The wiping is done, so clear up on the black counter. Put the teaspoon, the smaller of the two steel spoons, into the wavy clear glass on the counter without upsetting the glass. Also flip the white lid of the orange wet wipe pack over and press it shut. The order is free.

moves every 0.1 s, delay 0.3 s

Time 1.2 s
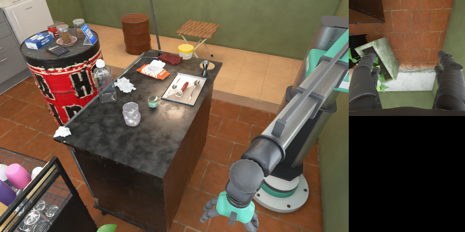C542 R539672321500600500592500461126t518426647i518574647m482574647r482426647e556611340

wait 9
R500500501499501501500t500501500i500499500m500499500r500501500
R499500509495503504500t500509500i500491500m500491500r500509500
R498498519491506508500t500512500i500488500m500488500r500512500
R497495528486509511500t500511500i500489500m500489500r500511500
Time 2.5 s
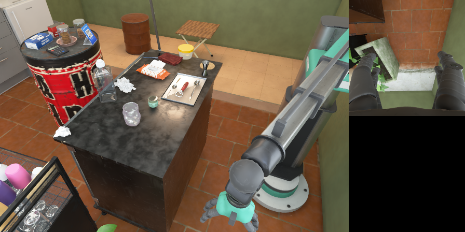C542 R539672321500600500592500461126t518426647i518574647m482574647r482426647e556611340

R496491534483512513500t500507499i500490499m500490499r500510499
R496487539482514514500t500505500i500489500m500489500r500511500
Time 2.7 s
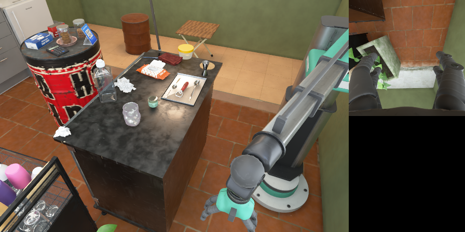C542 R539672323497600497591501459125t518429647i518570647m482570647r482430647e558611343

R496484541481515514500t500505500i500489500m500489500r500511500
R495482543481515512500t500506500i500488499m500488499r500512499
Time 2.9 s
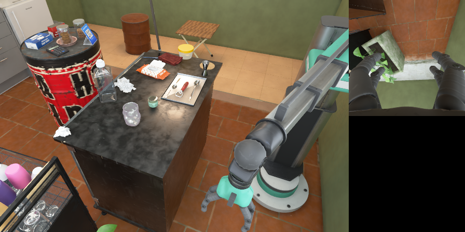C542 R538671328489599487588504453108t518438647i518562647m482562647r482438647e563611354

R494479546481515511500t500508500i500489495m500489495r500511495
R494478550482517509500t500508500i500488490m500488490r500512490
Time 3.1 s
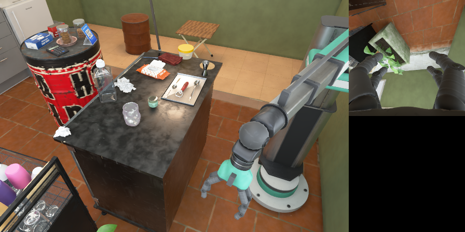C542 R537668337476594476582506443098t518442647i518555647m482555647r482445647e569610369

R494478554482518507500t500509499i500487485m500487485r500513485
R493481557483518504500t500509495i500489489m500489489r500511489
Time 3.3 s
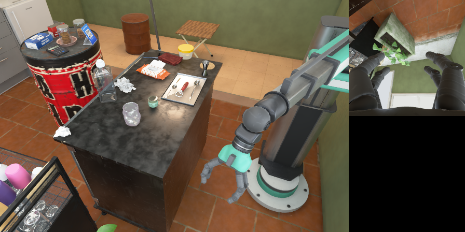C542 R535663348462585464572503431084t518447647i518546646m482546646r482454646e576611383

R493485559485519502500t500509492i500490494m500490494r500510494
R493490559487519498500t500510488i500497498m500497498r500503498
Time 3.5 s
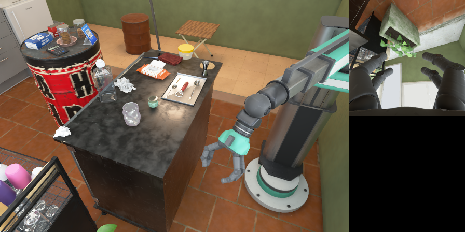C542 R533658360452577458562496422070t518452647i518537639m482537639r482463639e581611397

R493495560488519495500t500511489i500495500m500495500r500505500
R492498560489519494500t500509493i500497500m500497500r500503500
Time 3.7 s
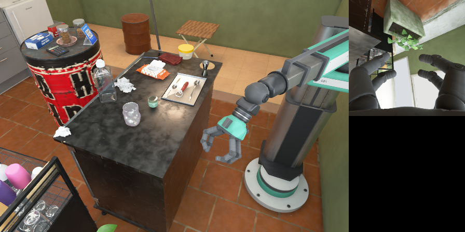C542 R531654373444570456551487415056t518459644i518530631m482530631r482470631e586611411

R493499560490520494500t500508497
R493500561489520494500t500497501i500497499m500497499r500503499
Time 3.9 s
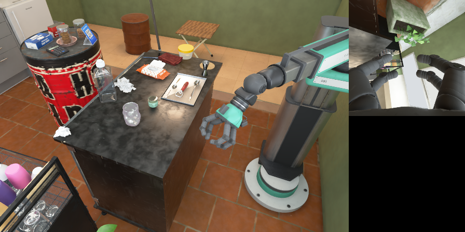C542 R530652386439567457538477410046t518466636i518527631m482527631r482473631e588611422

R492500561489520494500t500501498i500494498m500494498r500506498
R492500560489520494500t500501499i500499500m500499500r500501500
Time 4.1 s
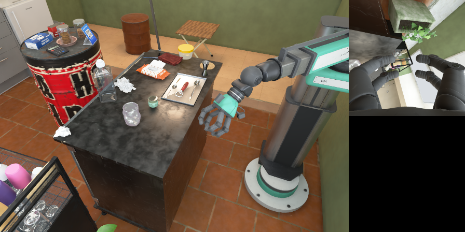C542 R528651396437566460527470409039t518471632i518525631m482525631r482475631e589611433

R493500560489520494500t500506498i500497499m500497499r500503499
R493500561489520495500t500503500i500503501m500503501r500497501
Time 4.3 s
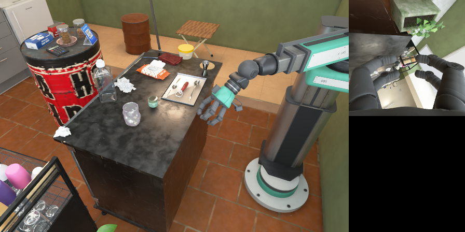C542 R526651414434566465507459409036t518471632i518523630m482523630r482477630e590611442

R493500560488520496500
R493500560488521496500
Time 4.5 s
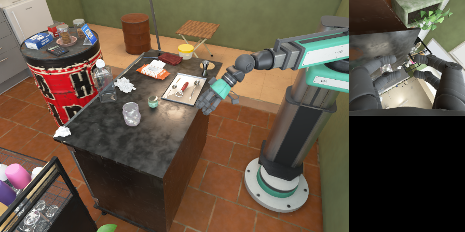C542 R524651427432566469491451413032t518473630i518521630m482521630r482479630e590611452

R492500560488521496500
R492500560488521497500
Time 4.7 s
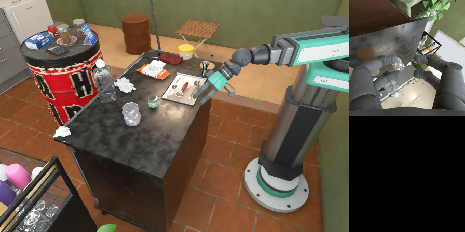C542 R523651441430566473477444421030t518476630i518522630m482522630r482478630e590610461

R493500561488521497500
R493502561488520497500
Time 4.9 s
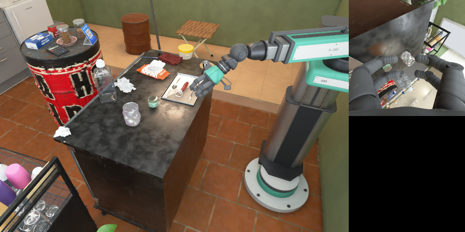C542 R521651451429566477466439429032t518476630i518523630m482523630r482477630e590611470

R492505560488520495500
R492509559488520493500
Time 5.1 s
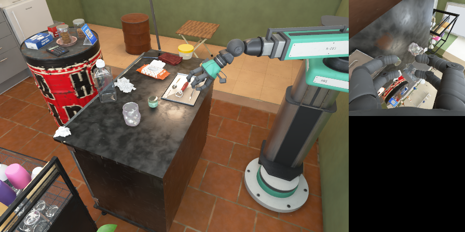C542 R519651468427566483451432445032t518476630i518524631m482524631r482476631e589610478

R493513559488520490500
R493516557488519487500
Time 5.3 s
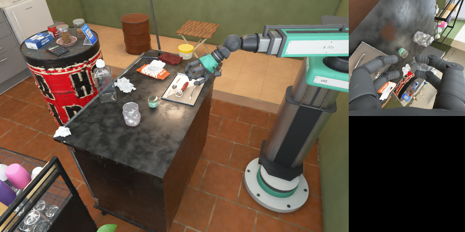C542 R518651479427567487444430456032t518476630i518524631m482524631r482476631e588610487

R493518556488518485500
R493519553488516483500
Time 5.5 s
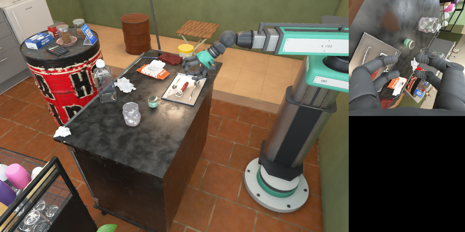C542 R516654495430571492432430476032t518476630i518524631m482524631r482476631e585611496

R493519551488515482500
R494518548489514481500
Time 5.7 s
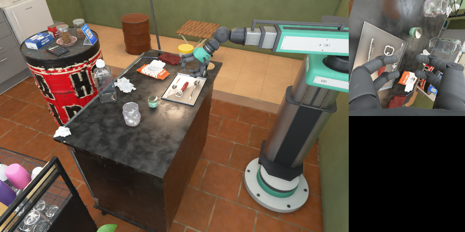C542 R515658508437577494423436493032t518476630i518524631m482524631r482476631e580611505

R495515544489513481500
R496511534491510483500
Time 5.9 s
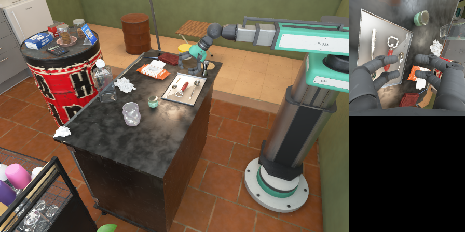C542 R513662520447584493416447509032t518476630i518524631m482524631r482476631e573611516

R497507524494507487500
R498503513
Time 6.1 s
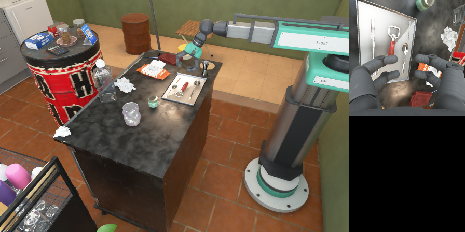C542 R512666530459591490410461522032t518476630i518524631m482524631r482476631e564611526

R499501504500501498500
hold
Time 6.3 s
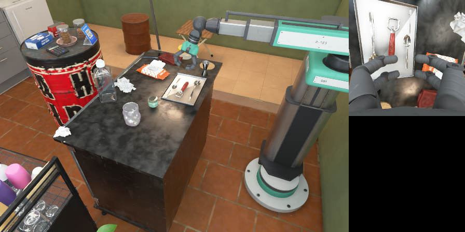C542 R512669537469594487408474530032t518476630i518524631m482524631r482476631e556611536

R500500499
R500500500t500505500i500496500m500496500r500504500
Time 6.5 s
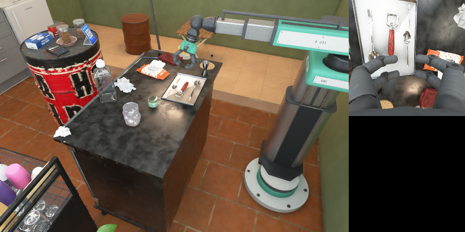C542 R511669539471595486408477533032t518476630i518524631m482524631r482476631e553611539

R497501503502500498500t500506500i500495500m500495500r500505500
R494503507504500495500i500495500m500495500r500505500
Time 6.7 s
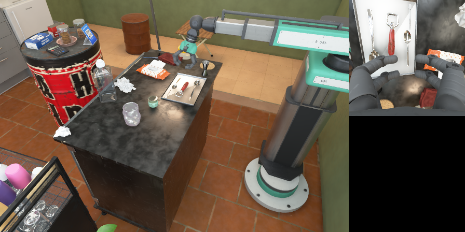C542 R512669539472595486408478533032t518476630i518524631m482524631r482476631e552611539

R492505510505501493500t500503500i500495500m500495500r500505500
R491505512506501492500i500496500m500496500r500505500
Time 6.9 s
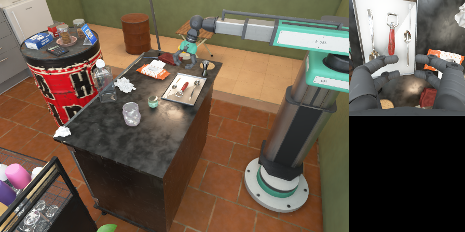C542 R512669539472595486408478533030t518477630i518523631m482523631r482477631e552611539

R492503511506501493500t500502500i500497500m500497500r500503500
R494502508505501494500t500498500i500499500m500499500r500501500
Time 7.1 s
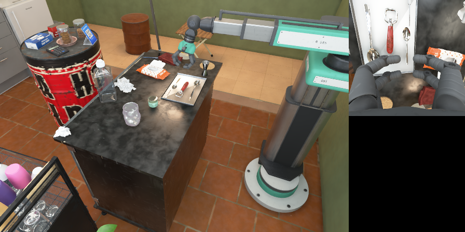C542 R510670541477597490407481532022t518481630i518519631m482519631r482481631e549611539

R497501504t500501499i500496498m500496498r500504498
Rt500502500i500499500m500499500r500501500
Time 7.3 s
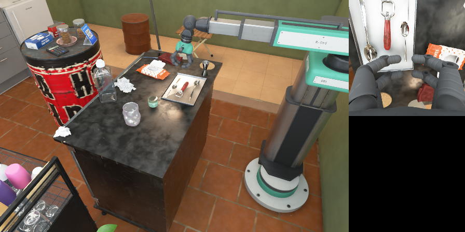C542 R508671544483598495406485532018t518483630i518516631m482516631r482484631e544611539

Ri500498499m500498499r500502499
Ri500501501m500501501r500499501
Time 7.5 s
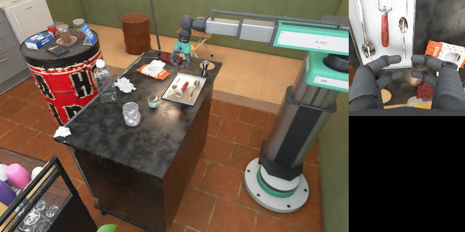C542 R507671546486599498406488532018t518482630i518516630m482516630r482485631e540610539

R500501500
R500505500e500505500
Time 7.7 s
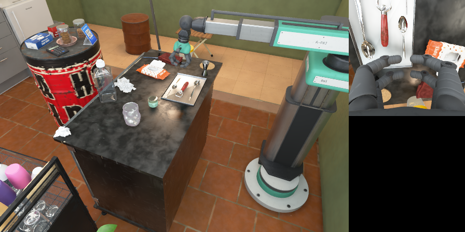C542 R507671546486599498406488532014t518484630i518514630m482514630r482486630e539611539

R500512500e500512500
R500519500r500499500e500518500
R500525500e499521500
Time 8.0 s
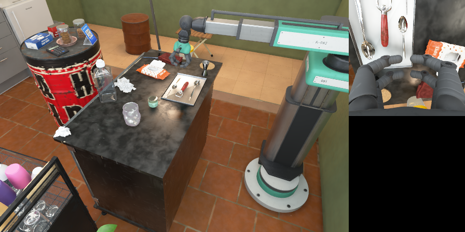C542 R507672546486599498406488532014t518485630i518514630m482514630r482486630e539611539

R500529500e498522500
R500528500e498522500
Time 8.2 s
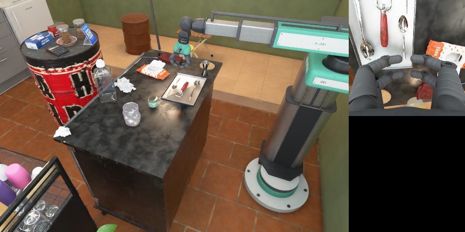C542 R507674546486599498406488532014t518485630i518515630m482515630r482486631e539613539

R500528500e499521500
R500528500e500521500
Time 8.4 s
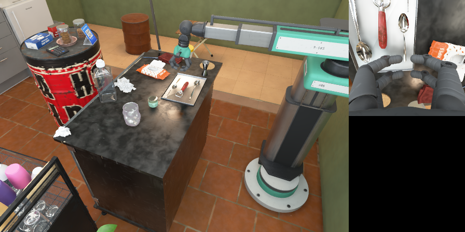C542 R507679546487599498406488532014t518485630i518515630m482515630r482485631e539618539

R500526500e500521500
R500521500e502521500
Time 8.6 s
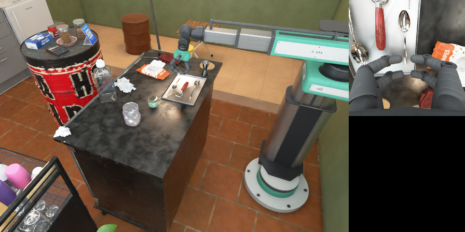C542 R507684546487599498406488532014t518485630i518515631m482515631r482485631e539623539

R500512500e501513500
hold
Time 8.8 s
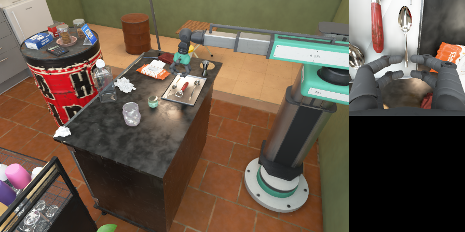C542 R507689546487599498406488532014t518485630i518515631m482515631r482485631e539628539

R500499500
hold
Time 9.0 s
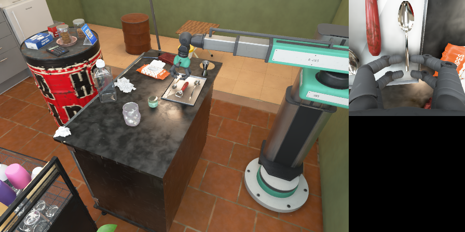C542 R507694546486599498406488532014t518485630i518515631m482515631r482485631e539633539

hold
hold
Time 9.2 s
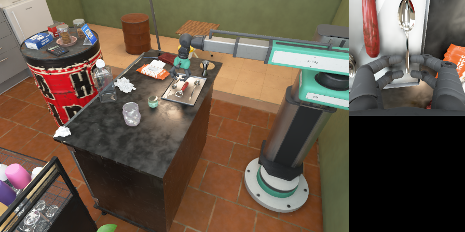C542 R507695546486599498406488532014t518485630i518515631m482515631r482485631e540634539

R500501500
R500502500
R500503500
R500503500
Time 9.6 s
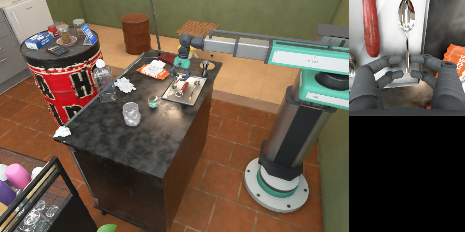C542 R507694546486599498406488532014t518485630i518515631m482515631r482485631e540634539

R500504500
R500504500
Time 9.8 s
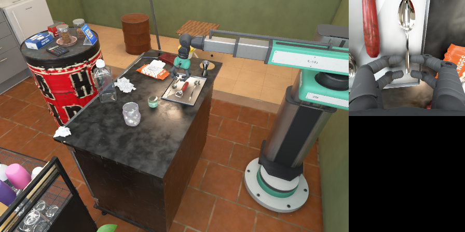C542 R507695546486599498406488532014t518485630i518515631m482515631r482485631e540634539

R500504500
R500504500
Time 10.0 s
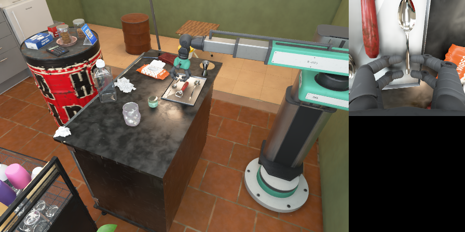C542 R507695546486599498406488532014t518485630i518515631m482515631r482485631e540635539

R500504500
R499500500r500499502e500499500
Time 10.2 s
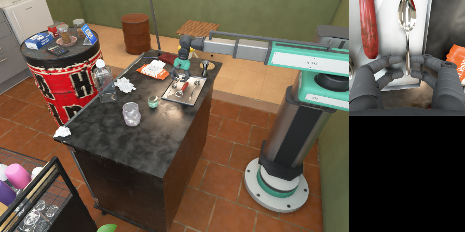C542 R507697546486599498406488532014t518485630i518515631m482515631r482485631e540636539

Rr500498503
Rr500498503
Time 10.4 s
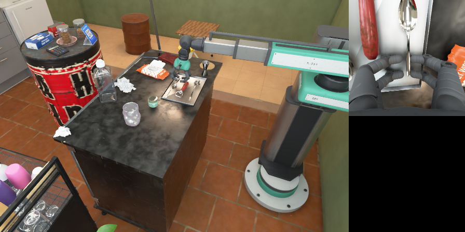C542 R508697546486599498406487532014t518485630i518515631m482514630r482486629e540636539

Rm500501502r500498503
Rm500501501
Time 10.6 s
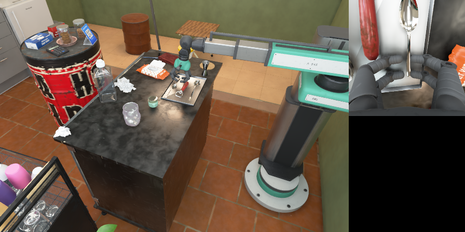C542 R508697546486599499406487532014t518485630i518515631m482514630r482487629e540637539

Rt500505500i500495500m500496501r500503502
Rm500495500r500504501
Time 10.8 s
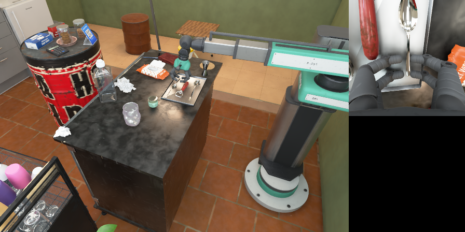C542 R508697546486599499406487532014t518485630i518515631m482514630r482486629e540636539

Rt500505500i500495500m500495500r500504501
Rt500504500i500495500m500494500r500504501
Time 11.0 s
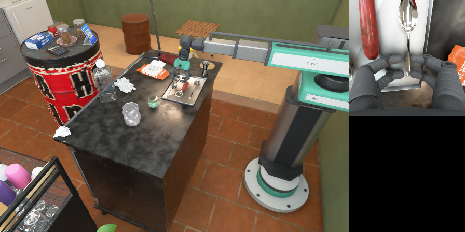C542 R508697546486599499406487532014t518485630i518515631m482514631r482486630e540636539

Rt500503500i500501500r500504500
Rt500498500i500501500m500494499r500499500
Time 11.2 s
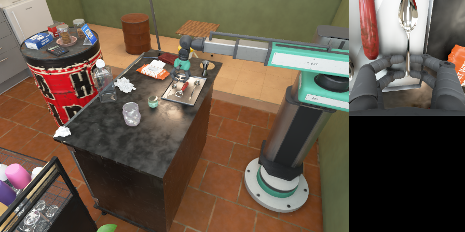C542 R508697546486599499406487532007t518489630i518512631m482513631r482489630e540636539

Rt500500499i500497499m500497498r500501500
Rt500502498i500493497m500494496r500504497
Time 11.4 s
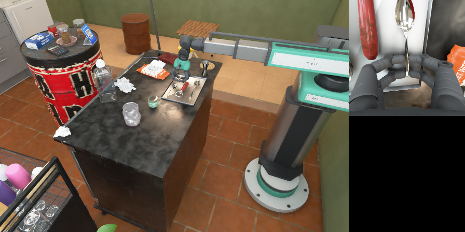C542 R507697546486599499406487532003t518491630i518510631m482511631r482491630e540636539

Ri500493497m500493496r500506497
hold
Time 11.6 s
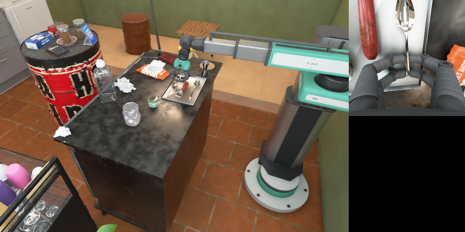C542 R507697546486599499406487532004t518491631i518511631m482511632r482491630e540636539

hold
R500499500
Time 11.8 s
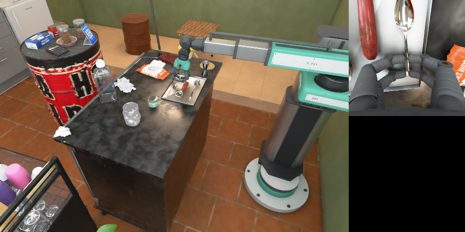C542 R507697546486599499406487532003t518491630i518509631m482511631r482491630e540636539

R500493500e499492501
R500484500i500495498e500484501
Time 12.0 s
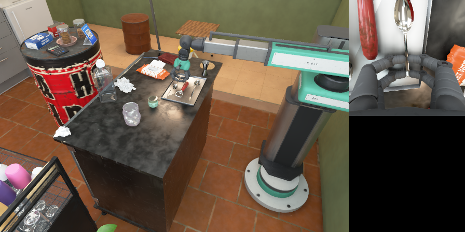C542 R507697546486599499406487532002t518491630i518509630m482511631r482491630e540636539

R501477500e500479501
R500474500e501478500
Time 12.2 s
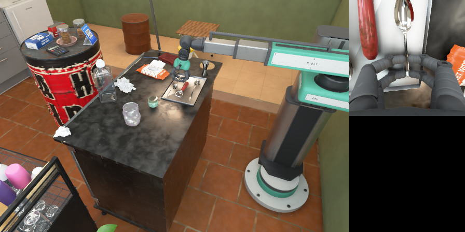C542 R507697546486599499406487532002t518491630i518509630m482511631r482491631e540636539

R500475500e501478500
R500479500e499479500
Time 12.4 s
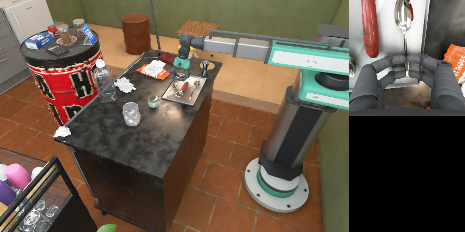C542 R507694546486599498406487532002t518491630i518508630m482511631r482491631e540633539

R500487500e499487500
hold
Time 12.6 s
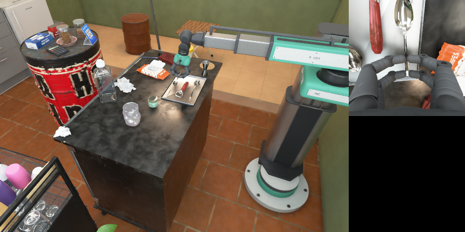C542 R507688546486599498406487532002t518491630i518508631m482511631r482490631e540628539

R500500500
hold
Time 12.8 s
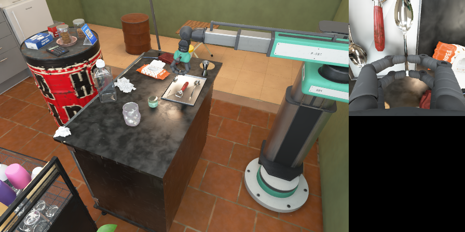C542 R507684546486599498406487532002t518491630i518508631m482511631r482490631e540623539

hold
hold
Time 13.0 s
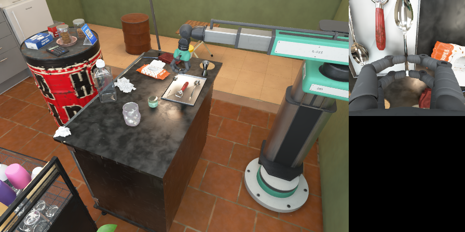C542 R507682546486599498406488532002t518491630i518508631m482511631r482490631e539622539

R493499496502496505500
R484496490505491510500
R477493485508487514500
R473490483510484517500
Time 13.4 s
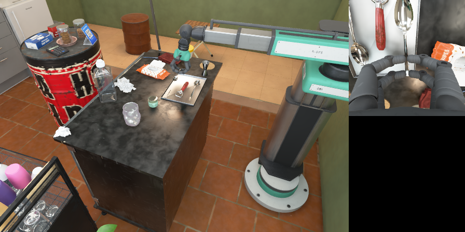C542 R507682546486599498406488532002t518491630i518508631m482511631r482490631e540622539

R471487480511483518500
R471484478511483518500
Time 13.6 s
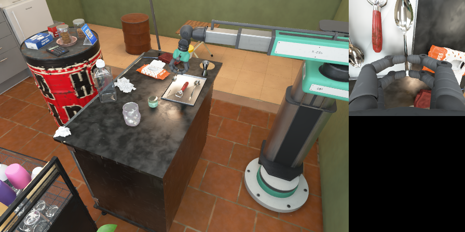C542 R504682544479598501405480525002t518491630i518508631m482511631r482490631e540622536

R471482476512483517500
R471480474513483516500
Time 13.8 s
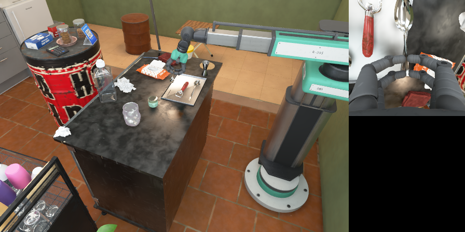C542 R497680540467594505407466512002t518491630i518508631m482511631r482490631e542622531

R472479471514483516500
R473477469514483515500
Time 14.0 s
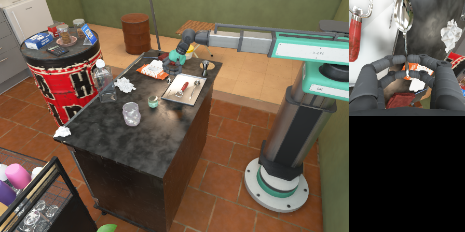C542 R490676535453588507412454496002t518491630i518508631m482511631r482490631e543622525

R474477467515483515500
R474476466515483514500
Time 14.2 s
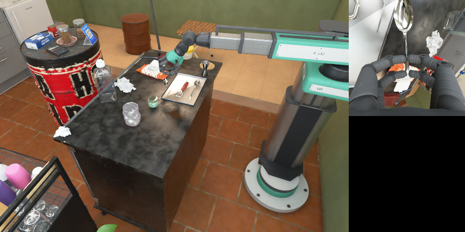C542 R483672530442581509419444480002t518491630i518508631m482511631r482490631e544622519

R475476462516484513500
R476476460517484513500
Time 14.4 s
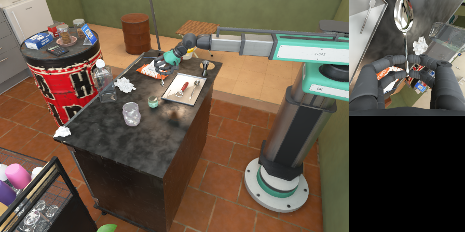C542 R477666523432573509430439463002t518491630i518508631m482511631r482490631e544622513

R477477458518484512500
R478478456518484512500i500496498m500494498r500507496
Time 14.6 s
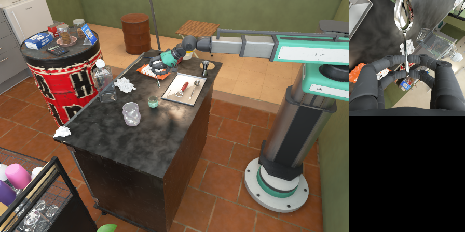C542 R473662517425566508439438451002t518491630i518508631m482511631r482490631e543622507

R478479453518484511500
R479481451519485510500
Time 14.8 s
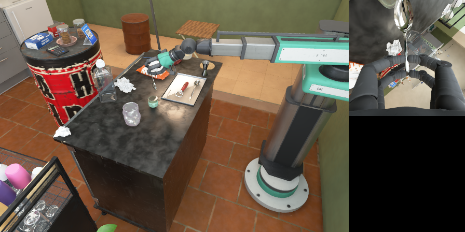C542 R465656506417555506456441433002t518491630i518508631m482511631r482490631e542622500

R479484449520485509500
R479486447521485508500
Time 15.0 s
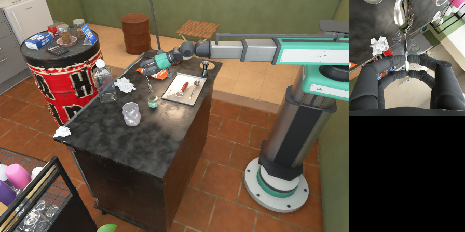C542 R462652499413549504466446423002t518491630i518508631m482511631r482490631e540622493

R479489447521486507500
R481492448520487506500
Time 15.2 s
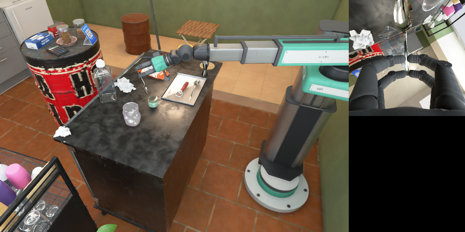C542 R455646485408540499483459411002t518491630i518508631m482511632r482491631e537622486

R485495458516490504500
R489498471511493502500
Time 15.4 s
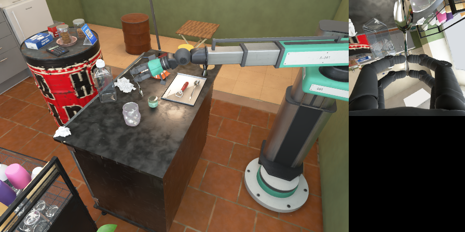C542 R451643473406535494496473404002t518491630i518508631m482511632r482491631e533622478

R494499485506496501500
hold
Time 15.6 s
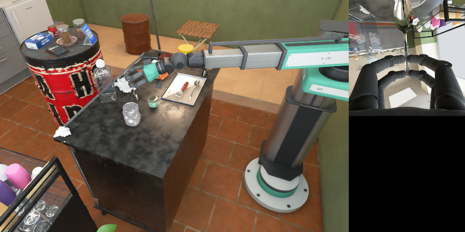C542 R446641461406532490507489401002t518491630i518508631m482511632r482491631e529622470

hold
hold
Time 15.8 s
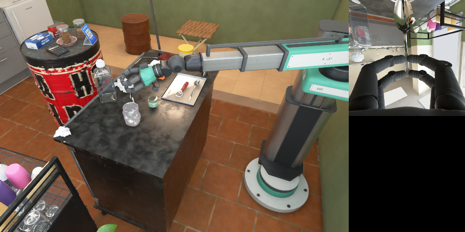C542 R444641454406531488512498401002t518491630i518508631m482511632r482491631e526622465

hold
hold
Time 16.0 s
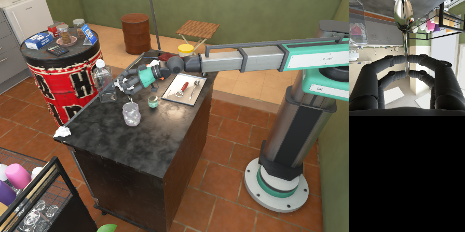C542 R443641453406531487513500401002t518491630i518508631m482511632r482491631e526622464

R500502500
R500507500e500507500
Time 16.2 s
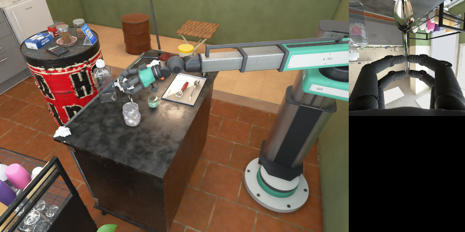C542 R443641453406531487513500401002t518491630i518508631m482511632r482491631e526622464

R500514500e500514500
R500522500e500519500
R500527500e499522500
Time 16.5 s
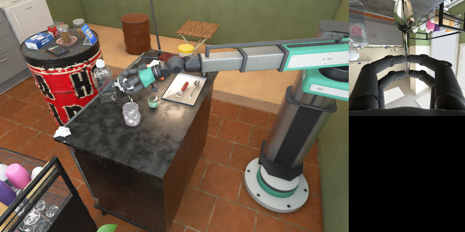C542 R443641453406531487513500401002t518491630i518508631m482511632r482491631e526622464

R500527500e499522500
R500526500e499521500
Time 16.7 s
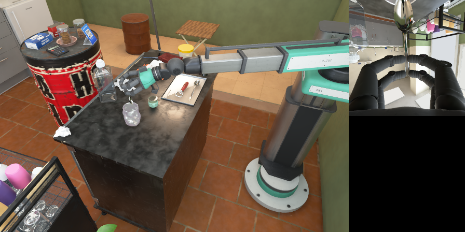C542 R443644453406531487513500401002t518491630i518508631m482511632r482491631e526625464

R500524500e500521500
R500524500e500521500
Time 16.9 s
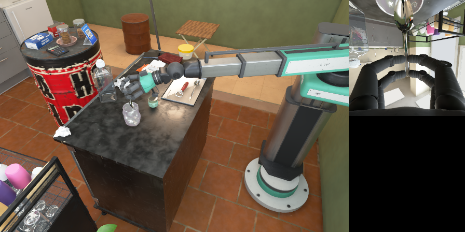C542 R443649453406532487513500401002t518491630i518508631m482511632r482491631e526630464

R500525500t500502499m500494496r500508495e500521500
R500524500e500521500
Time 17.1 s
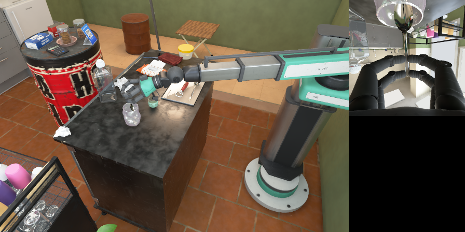C542 R443655453406532487513500401002t518491630i518508631m482511632r482491631e526635464

R500519500e501521501
R500512500e502516501
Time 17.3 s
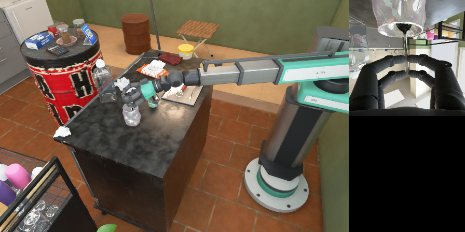C542 R443660453406532487513500401002t518491630i518508631m482511632r482491631e526640464

hold
hold
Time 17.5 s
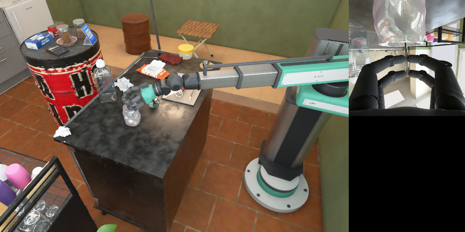C542 R443665453406532487513500401002t518491630i518508631m482511632r482491631e526645464

Ri500497498m500495497r500506496
Rt500501500i500499500m500498499r500503499
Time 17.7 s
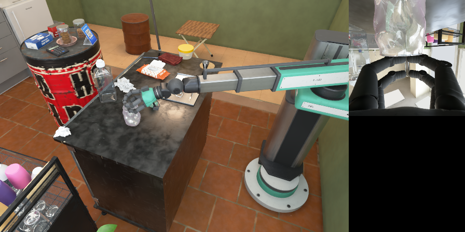C542 R443668453406531487513500401002t518491630i518508631m482511631r482491631e526649464

Rt500499500i500501500m500501500r500499500
Rt500498500i500502500m500502500r500498500
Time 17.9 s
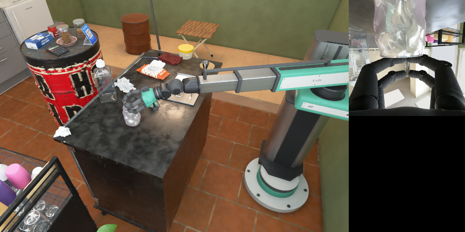C542 R443668453406531487513500401002t518491630i518508631m482511631r482491631e526649464

Rt500496500i500503500m500504500r500496500
Rt500494500i500507500m500506500r500494500
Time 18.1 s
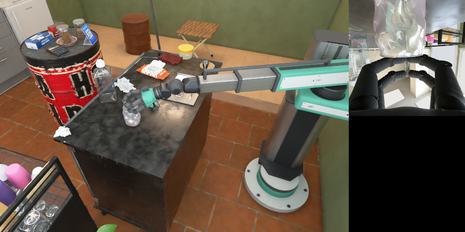C542 R443668453406531487513500401002t518491630i518509631m482511631r482491630e526649464

Rt500487500i500514499m500513499r500487500
Rt500482501i500519499m500517499r500482500
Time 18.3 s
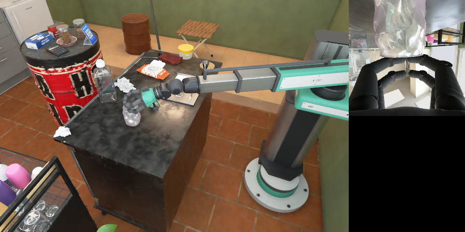C542 R443668453406531487513500401003t518490630i518509631m482511631r482490630e526649464

Ri500515500
Rt500492501
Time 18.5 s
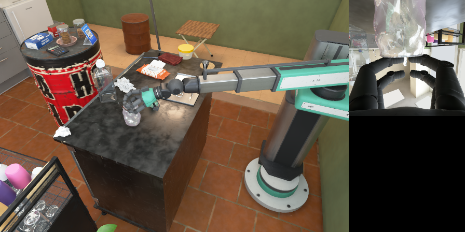C542 R443668453406531487513500401009t518487630i518512631m482514631r482487631e526649464

R501500500
R509494501500500503500
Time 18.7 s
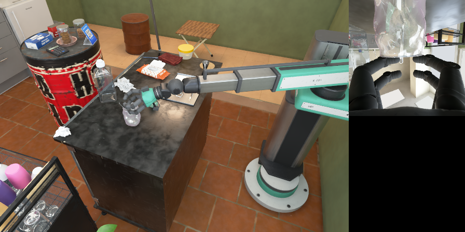C542 R443668453406531487513500401030t518476631i518522630m482524631r482478631e526649464

R520486503499500507500t500501499
R535485505493502507500t500501499
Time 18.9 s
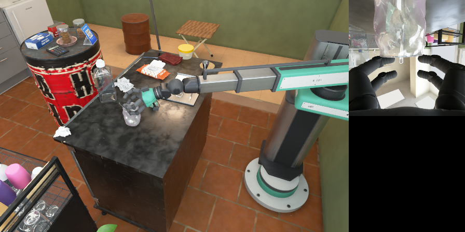C542 R443668453406531487513500401043t518470631i518529630m482530631r482471631e526649464

R546489508486505504500
R544494517479508501500
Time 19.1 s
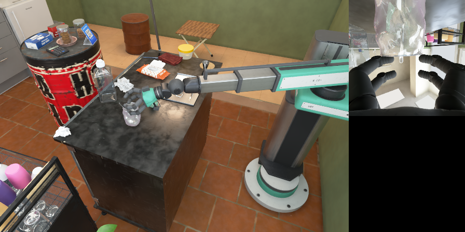C542 R445667453405529487513500401047t518468632i518531631m482531631r482469631e528649465

R534498527473511498500
R523501534471512497500
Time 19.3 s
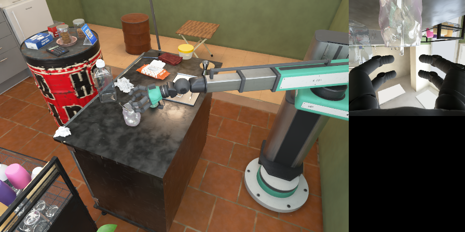C542 R452663454404523487512496401046t518469631i518531631m482531631r482469631e536649466

R516502536470512497500
R510503538470512497500
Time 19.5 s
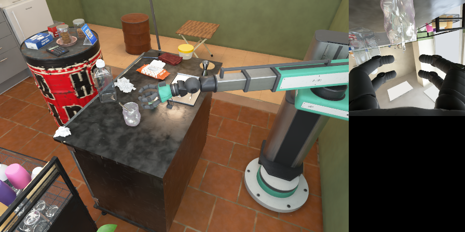C542 R462662458403521490506481402046t518469631i518531631m482531631r482469631e547649468

R508504538470512498500
R507504538470512498500
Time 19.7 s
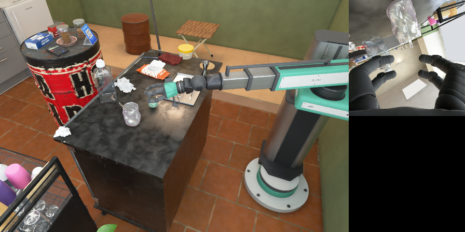C542 R468662465402521494497460409046t518469631i518531631m482531631r482469631e553649472

R506505538471513498500
R505505538471513499500
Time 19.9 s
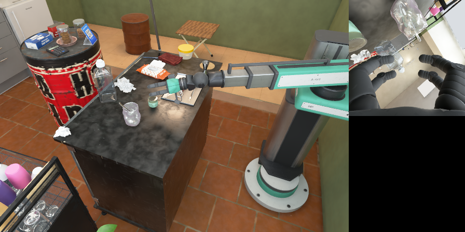C542 R470662474403522497488440421046t518469631i518531631m482531631r482469631e555649477

R505504537471513500500
R505504537471513500500
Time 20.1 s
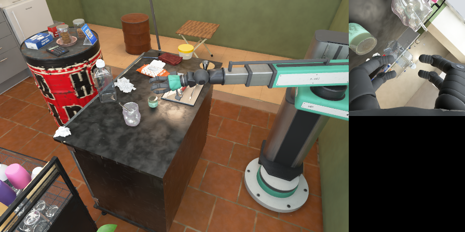C542 R472663482403524501481424439046t518469631i518531631m482531631r482469631e557649483

R505504538471514501500
R506503537471514502500
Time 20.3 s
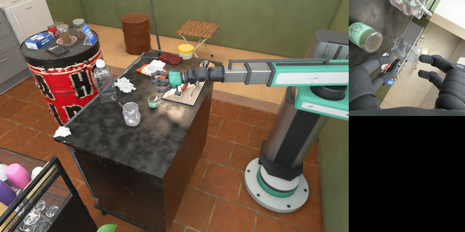C542 R473664491403525505475412459046t518469631i518531631m482531631r482469631e557649488

R506503537471514503500
R505502537471514504500
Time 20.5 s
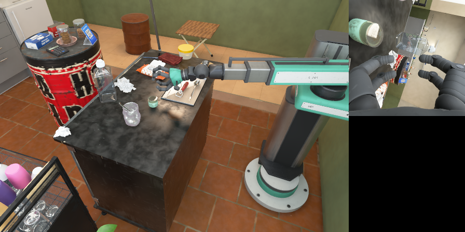C542 R474665497404526508472407476046t518469631i518531631m482531631r482469631e558649493

R505501537472514505500
R505500537472514506500
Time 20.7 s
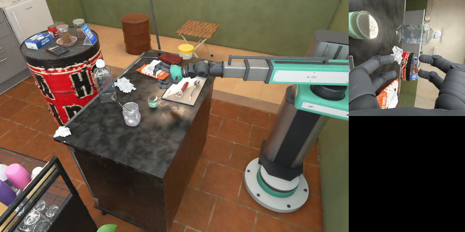C542 R475666508405528513473404507046t518469631i518531631m482531631r482469631e559649498

R505500537472514506500
R506500538472514507500
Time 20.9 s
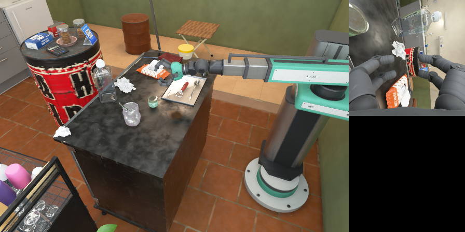C542 R476667514406529516476406525046t518469631i518531631m482531631r482469631e559649503

R506500537472514507500
R505500537472514508500
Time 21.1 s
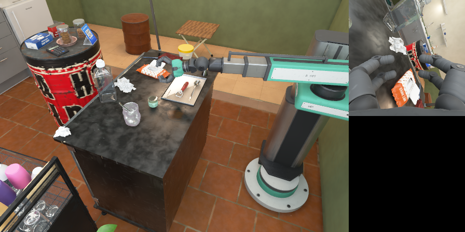C542 R478667525406529520485416552046t518469631i518531631m482531631r482469631e560649509

R505500537472515509500
R505500537473515509500
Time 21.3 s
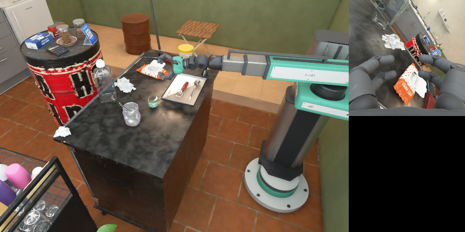C542 R479667533407529524496429570046t518469631i518531631m482531631r482469631e561649514

R505502537473514509500
R505504537473514508500
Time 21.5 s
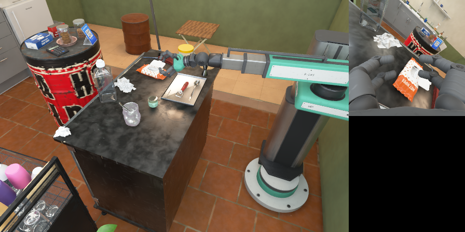C542 R480667542408529527508446584046t518469631i518531631m482531631r482469631e561649519

R506506537473515508500
R505508536473515507500
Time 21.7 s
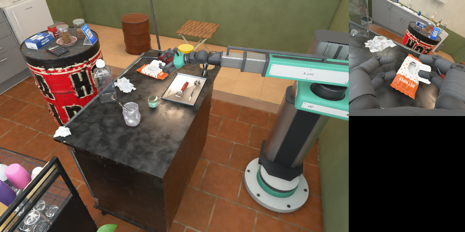C542 R481667550410529531521466592046t518469631i518531631m482531631r482469631e561649524

R505509535473515507500
R504509530477513506500
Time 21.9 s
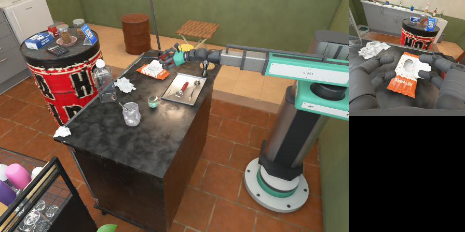C542 R483668558411531535532487594046t518469631i518531631m482531631r482469631e561649530

R503508522483510503500
R502505512491506502500
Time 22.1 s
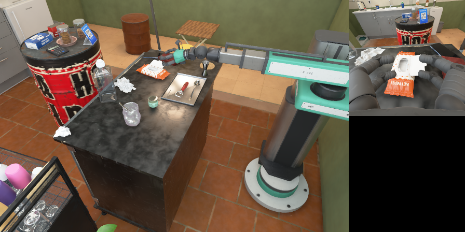C542 R484669567414533538543509590046t518469631i518531631m482531631r482469631e560649535

R501502504
R500500500500500500500
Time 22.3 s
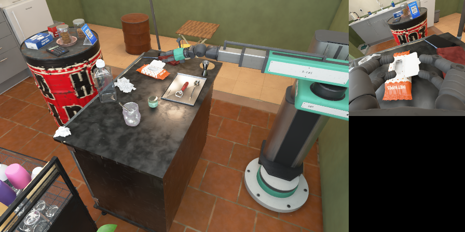C542 R485671574416537540551527582046t518469631i518531631m482531631r482469631e560649540

hold
R499501500500500500500
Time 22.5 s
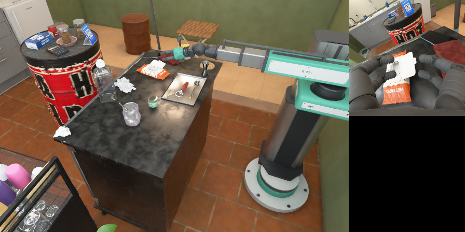C542 R485673577417539541554534577046t518469631i518531631m482531631r482469631e559649542

R495505505497501498500
R489510512494502497500
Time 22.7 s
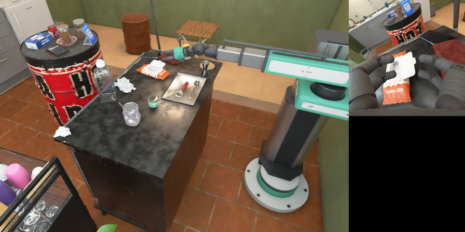C542 R485673577417539541554534577046t518469631i518531631m482531631r482469631e559649542

R484514516492503496500
R482516517491503495500
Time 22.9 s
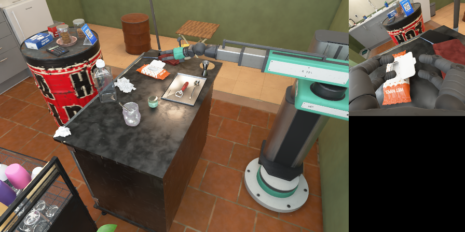C542 R485673577418540541555535576046t518469631i518531631m482531631r482469631e559649542

R481517515491503494500
R481516511492503494500
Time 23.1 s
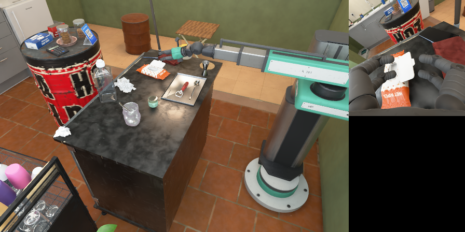C542 R482676580420544540557537573046t518469631i518531631m482531631r482469631e556649545

R482513502494502495500
R483509494497501496500
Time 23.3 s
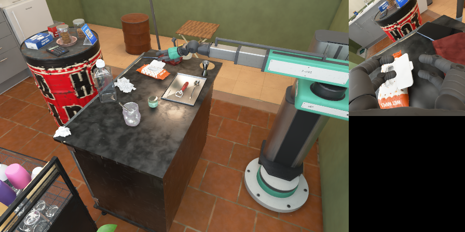C542 R478680584423550539560540569046t518469631i518531631m482531631r482469631e550649549

R487503489
R492497488501500502500
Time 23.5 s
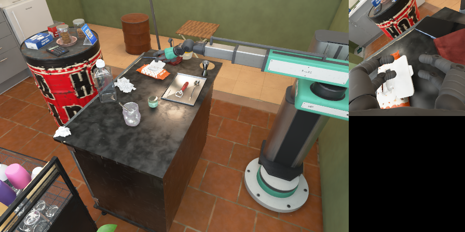C542 R474683586426556537564541565046t518469631i518531631m482531631r482469631e544649553

R495490490502500505500
R497487492504500507500
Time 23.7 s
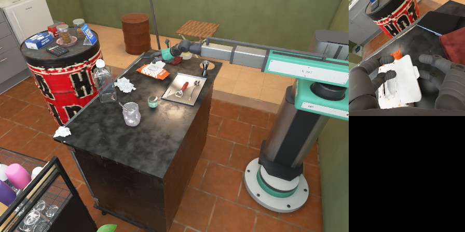C542 R470685584428558537565540564046t518469631i518531631m482531631r482469631e539649552

R498485492505499508500
R497484490506498508500
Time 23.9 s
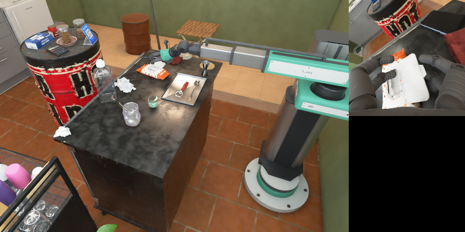C542 R469684582427557537565541564046t518469631i518531631m482531631r482469631e537649550

R494486486507498506500
R491489482508497503500
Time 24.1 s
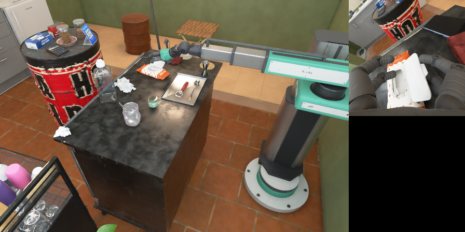C542 R468680580423551539562542566046t518469631i518531631m482531631r482469631e538649547

R488493479509496499500
R487498478510495495500
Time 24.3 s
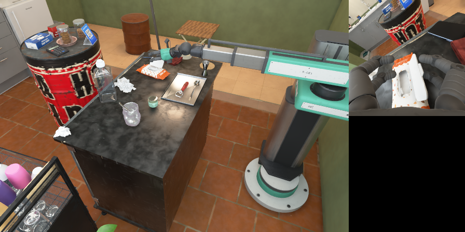C542 R467677577420545540558543569046t518469631i518531631m482531631r482469631e540649545

R487504477510494492500
R488508479509494490500
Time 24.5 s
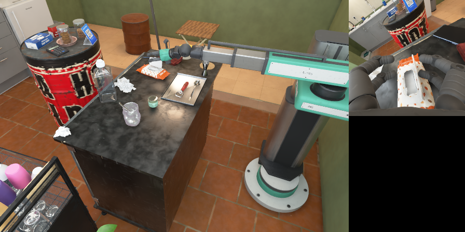C542 R465674573418541541556539573046t518469631i518531631m482531631r482469631e539649541

R490511483507494490500
R492512487506495490500
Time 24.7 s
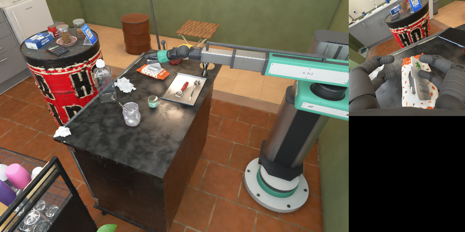C542 R462674568419542541555530578046t518469631i518531631m482531631r482469631e537649537

R494512491504496491500
R496512494502496492500
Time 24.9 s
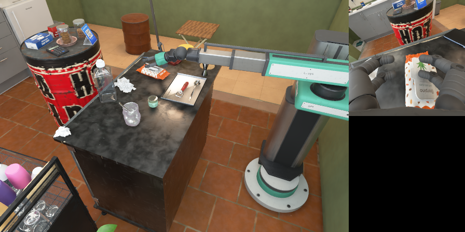C542 R460676564420544540553523581046t518469631i518531631m482531631r482469631e533649533

R498508497501498495500
hold
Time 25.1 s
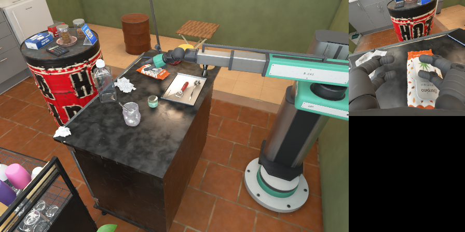C542 R458679561423550539551513585046t518469631i518531631m482531631r482469631e530649531

hold
hold
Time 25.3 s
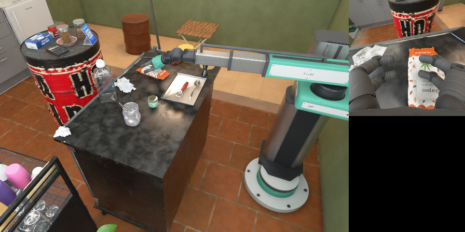C542 R457681560424553538550510586046t518469631i518531631m482531631r482469631e528649530

R500501500500500500500
R500503500499500499500
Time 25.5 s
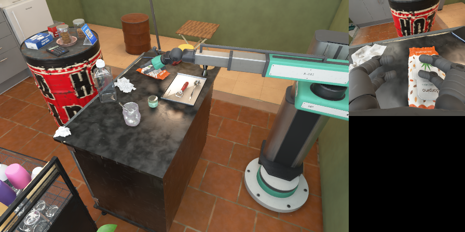C542 R457682559425554538550509586046t518469631i518531631m482531631r482469631e528649530

R500504500499500498500
R500505500499500498500
R500505500498500498500
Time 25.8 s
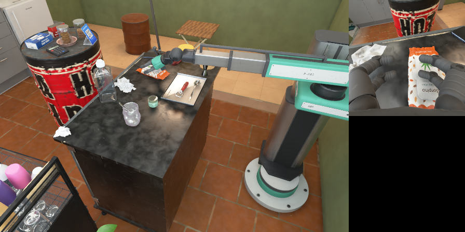C542 R457682559425554538550509586046t518469631i518531631m482531631r482469631e527649530

R500505500498500498500m500500501
R500506500498500497500
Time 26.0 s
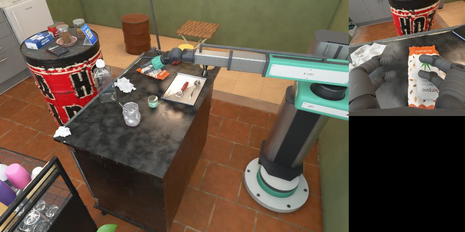C542 R457683559426556538550508586046t518469631i518531631m482531630r482469631e527649530

R499501500500500500500
Rm500502504
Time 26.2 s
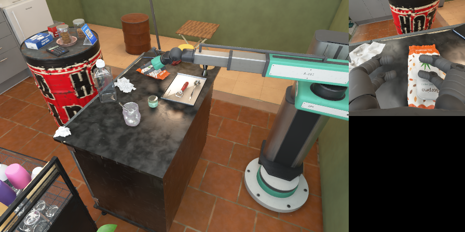C542 R457684560427557537550508586046t518469631i518531631m482530629r482469631e526649531

Rm500503504
Rm500503504
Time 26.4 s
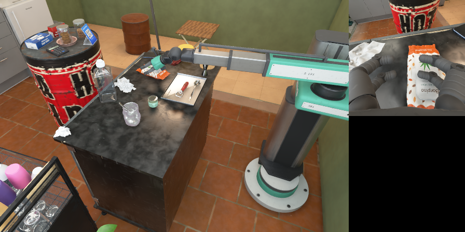C542 R457684560427558537549507587046t518469631i518531631m482529628r482469631e526649531

Rm500504504
hold
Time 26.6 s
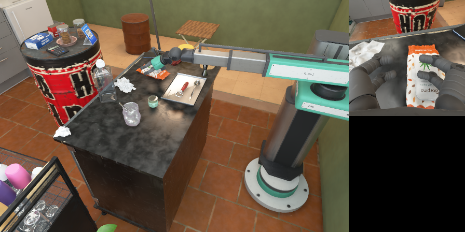C542 R457684560427558537549506587046t518469631i518531631m482529628r482469631e526649531

R499499500m500505505
R499494499500501505500
R501487498502501509500
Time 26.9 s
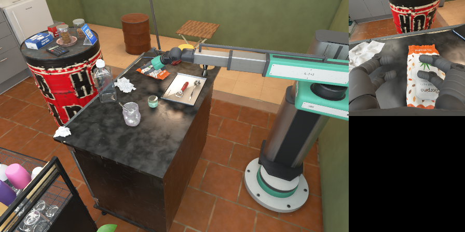C542 R457684560427558537549506587046t518469631i518531631m482529629r482469631e526649531

R506481495504500511500
R512478492505500511500m500499498
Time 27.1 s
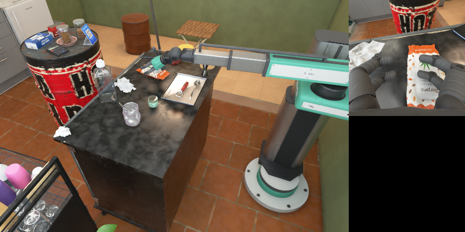C542 R457683560427557537550507587046t518469631i518531631m482530631r482469631e526648531

R518482488505499508500m500498497
R524486485505499505500m500498497
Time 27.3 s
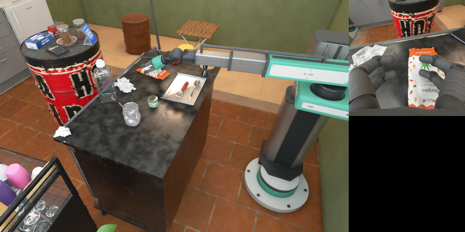C542 R458680559423551539549509586046t518469631i518531631m482534634r482469631e528649530

R528490482506499503500
R529492481506498501500
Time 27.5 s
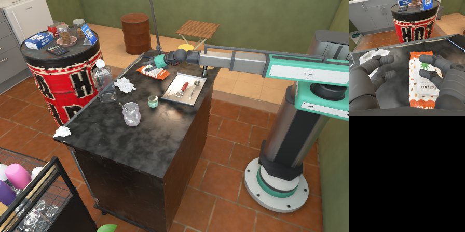C542 R460677558420545540549509587046t518469631i518531631m482533633r482469631e533649527

R525494483504498501500
R520496487503499500500
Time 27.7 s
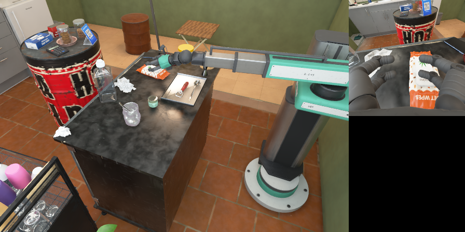C542 R466673553418539541548507588046t518469631i518531631m482531631r482469631e540649524

R511498493
hold
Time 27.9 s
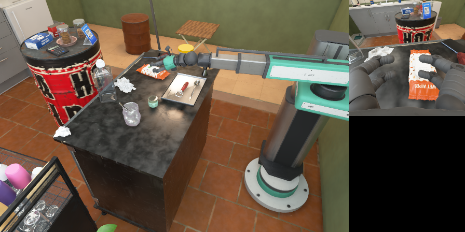C542 R473671549417536542546504589046t518469631i518531631m482531630r482469631e547649519

R499500500500500500500
hold
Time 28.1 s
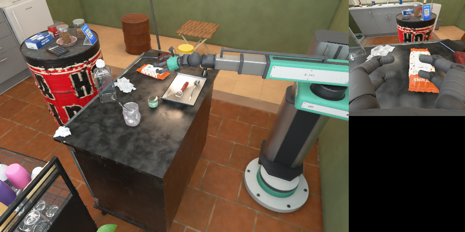C542 R477671547416535542546502589046t518469631i518531631m482531630r482469631e552649516

hold
hold
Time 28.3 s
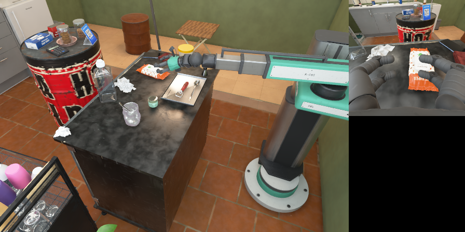C542 R477670547417536542546502589046t518469631i518531631m482531630r482469631e553648516

hold
hold
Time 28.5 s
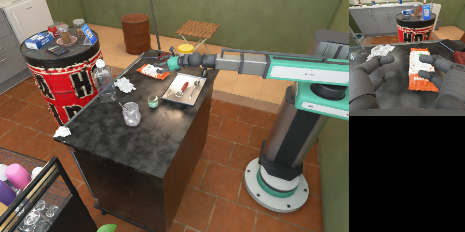C542 R477670546417536542546502589046t518469631i518531631m482531630r482469631e553648516

hold
hold
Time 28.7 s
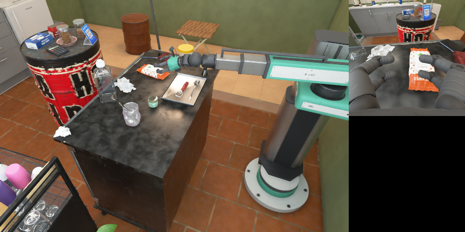C542 R477670546417536542546502589046t518469631i518531631m482531630r482469631e553648516

hold
hold
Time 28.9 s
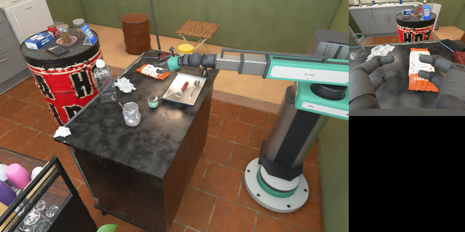C542 R477670546417536542546502589046t518469631i518531631m482531630r482469631e553648516

hold
hold
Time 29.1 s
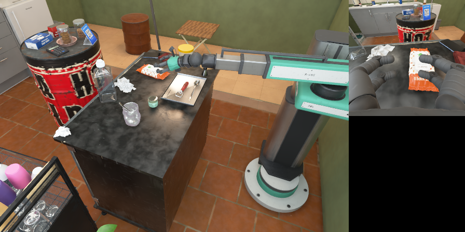C542 R477670546417536542546502589046t518469631i518531631m482531630r482469631e553648516

done
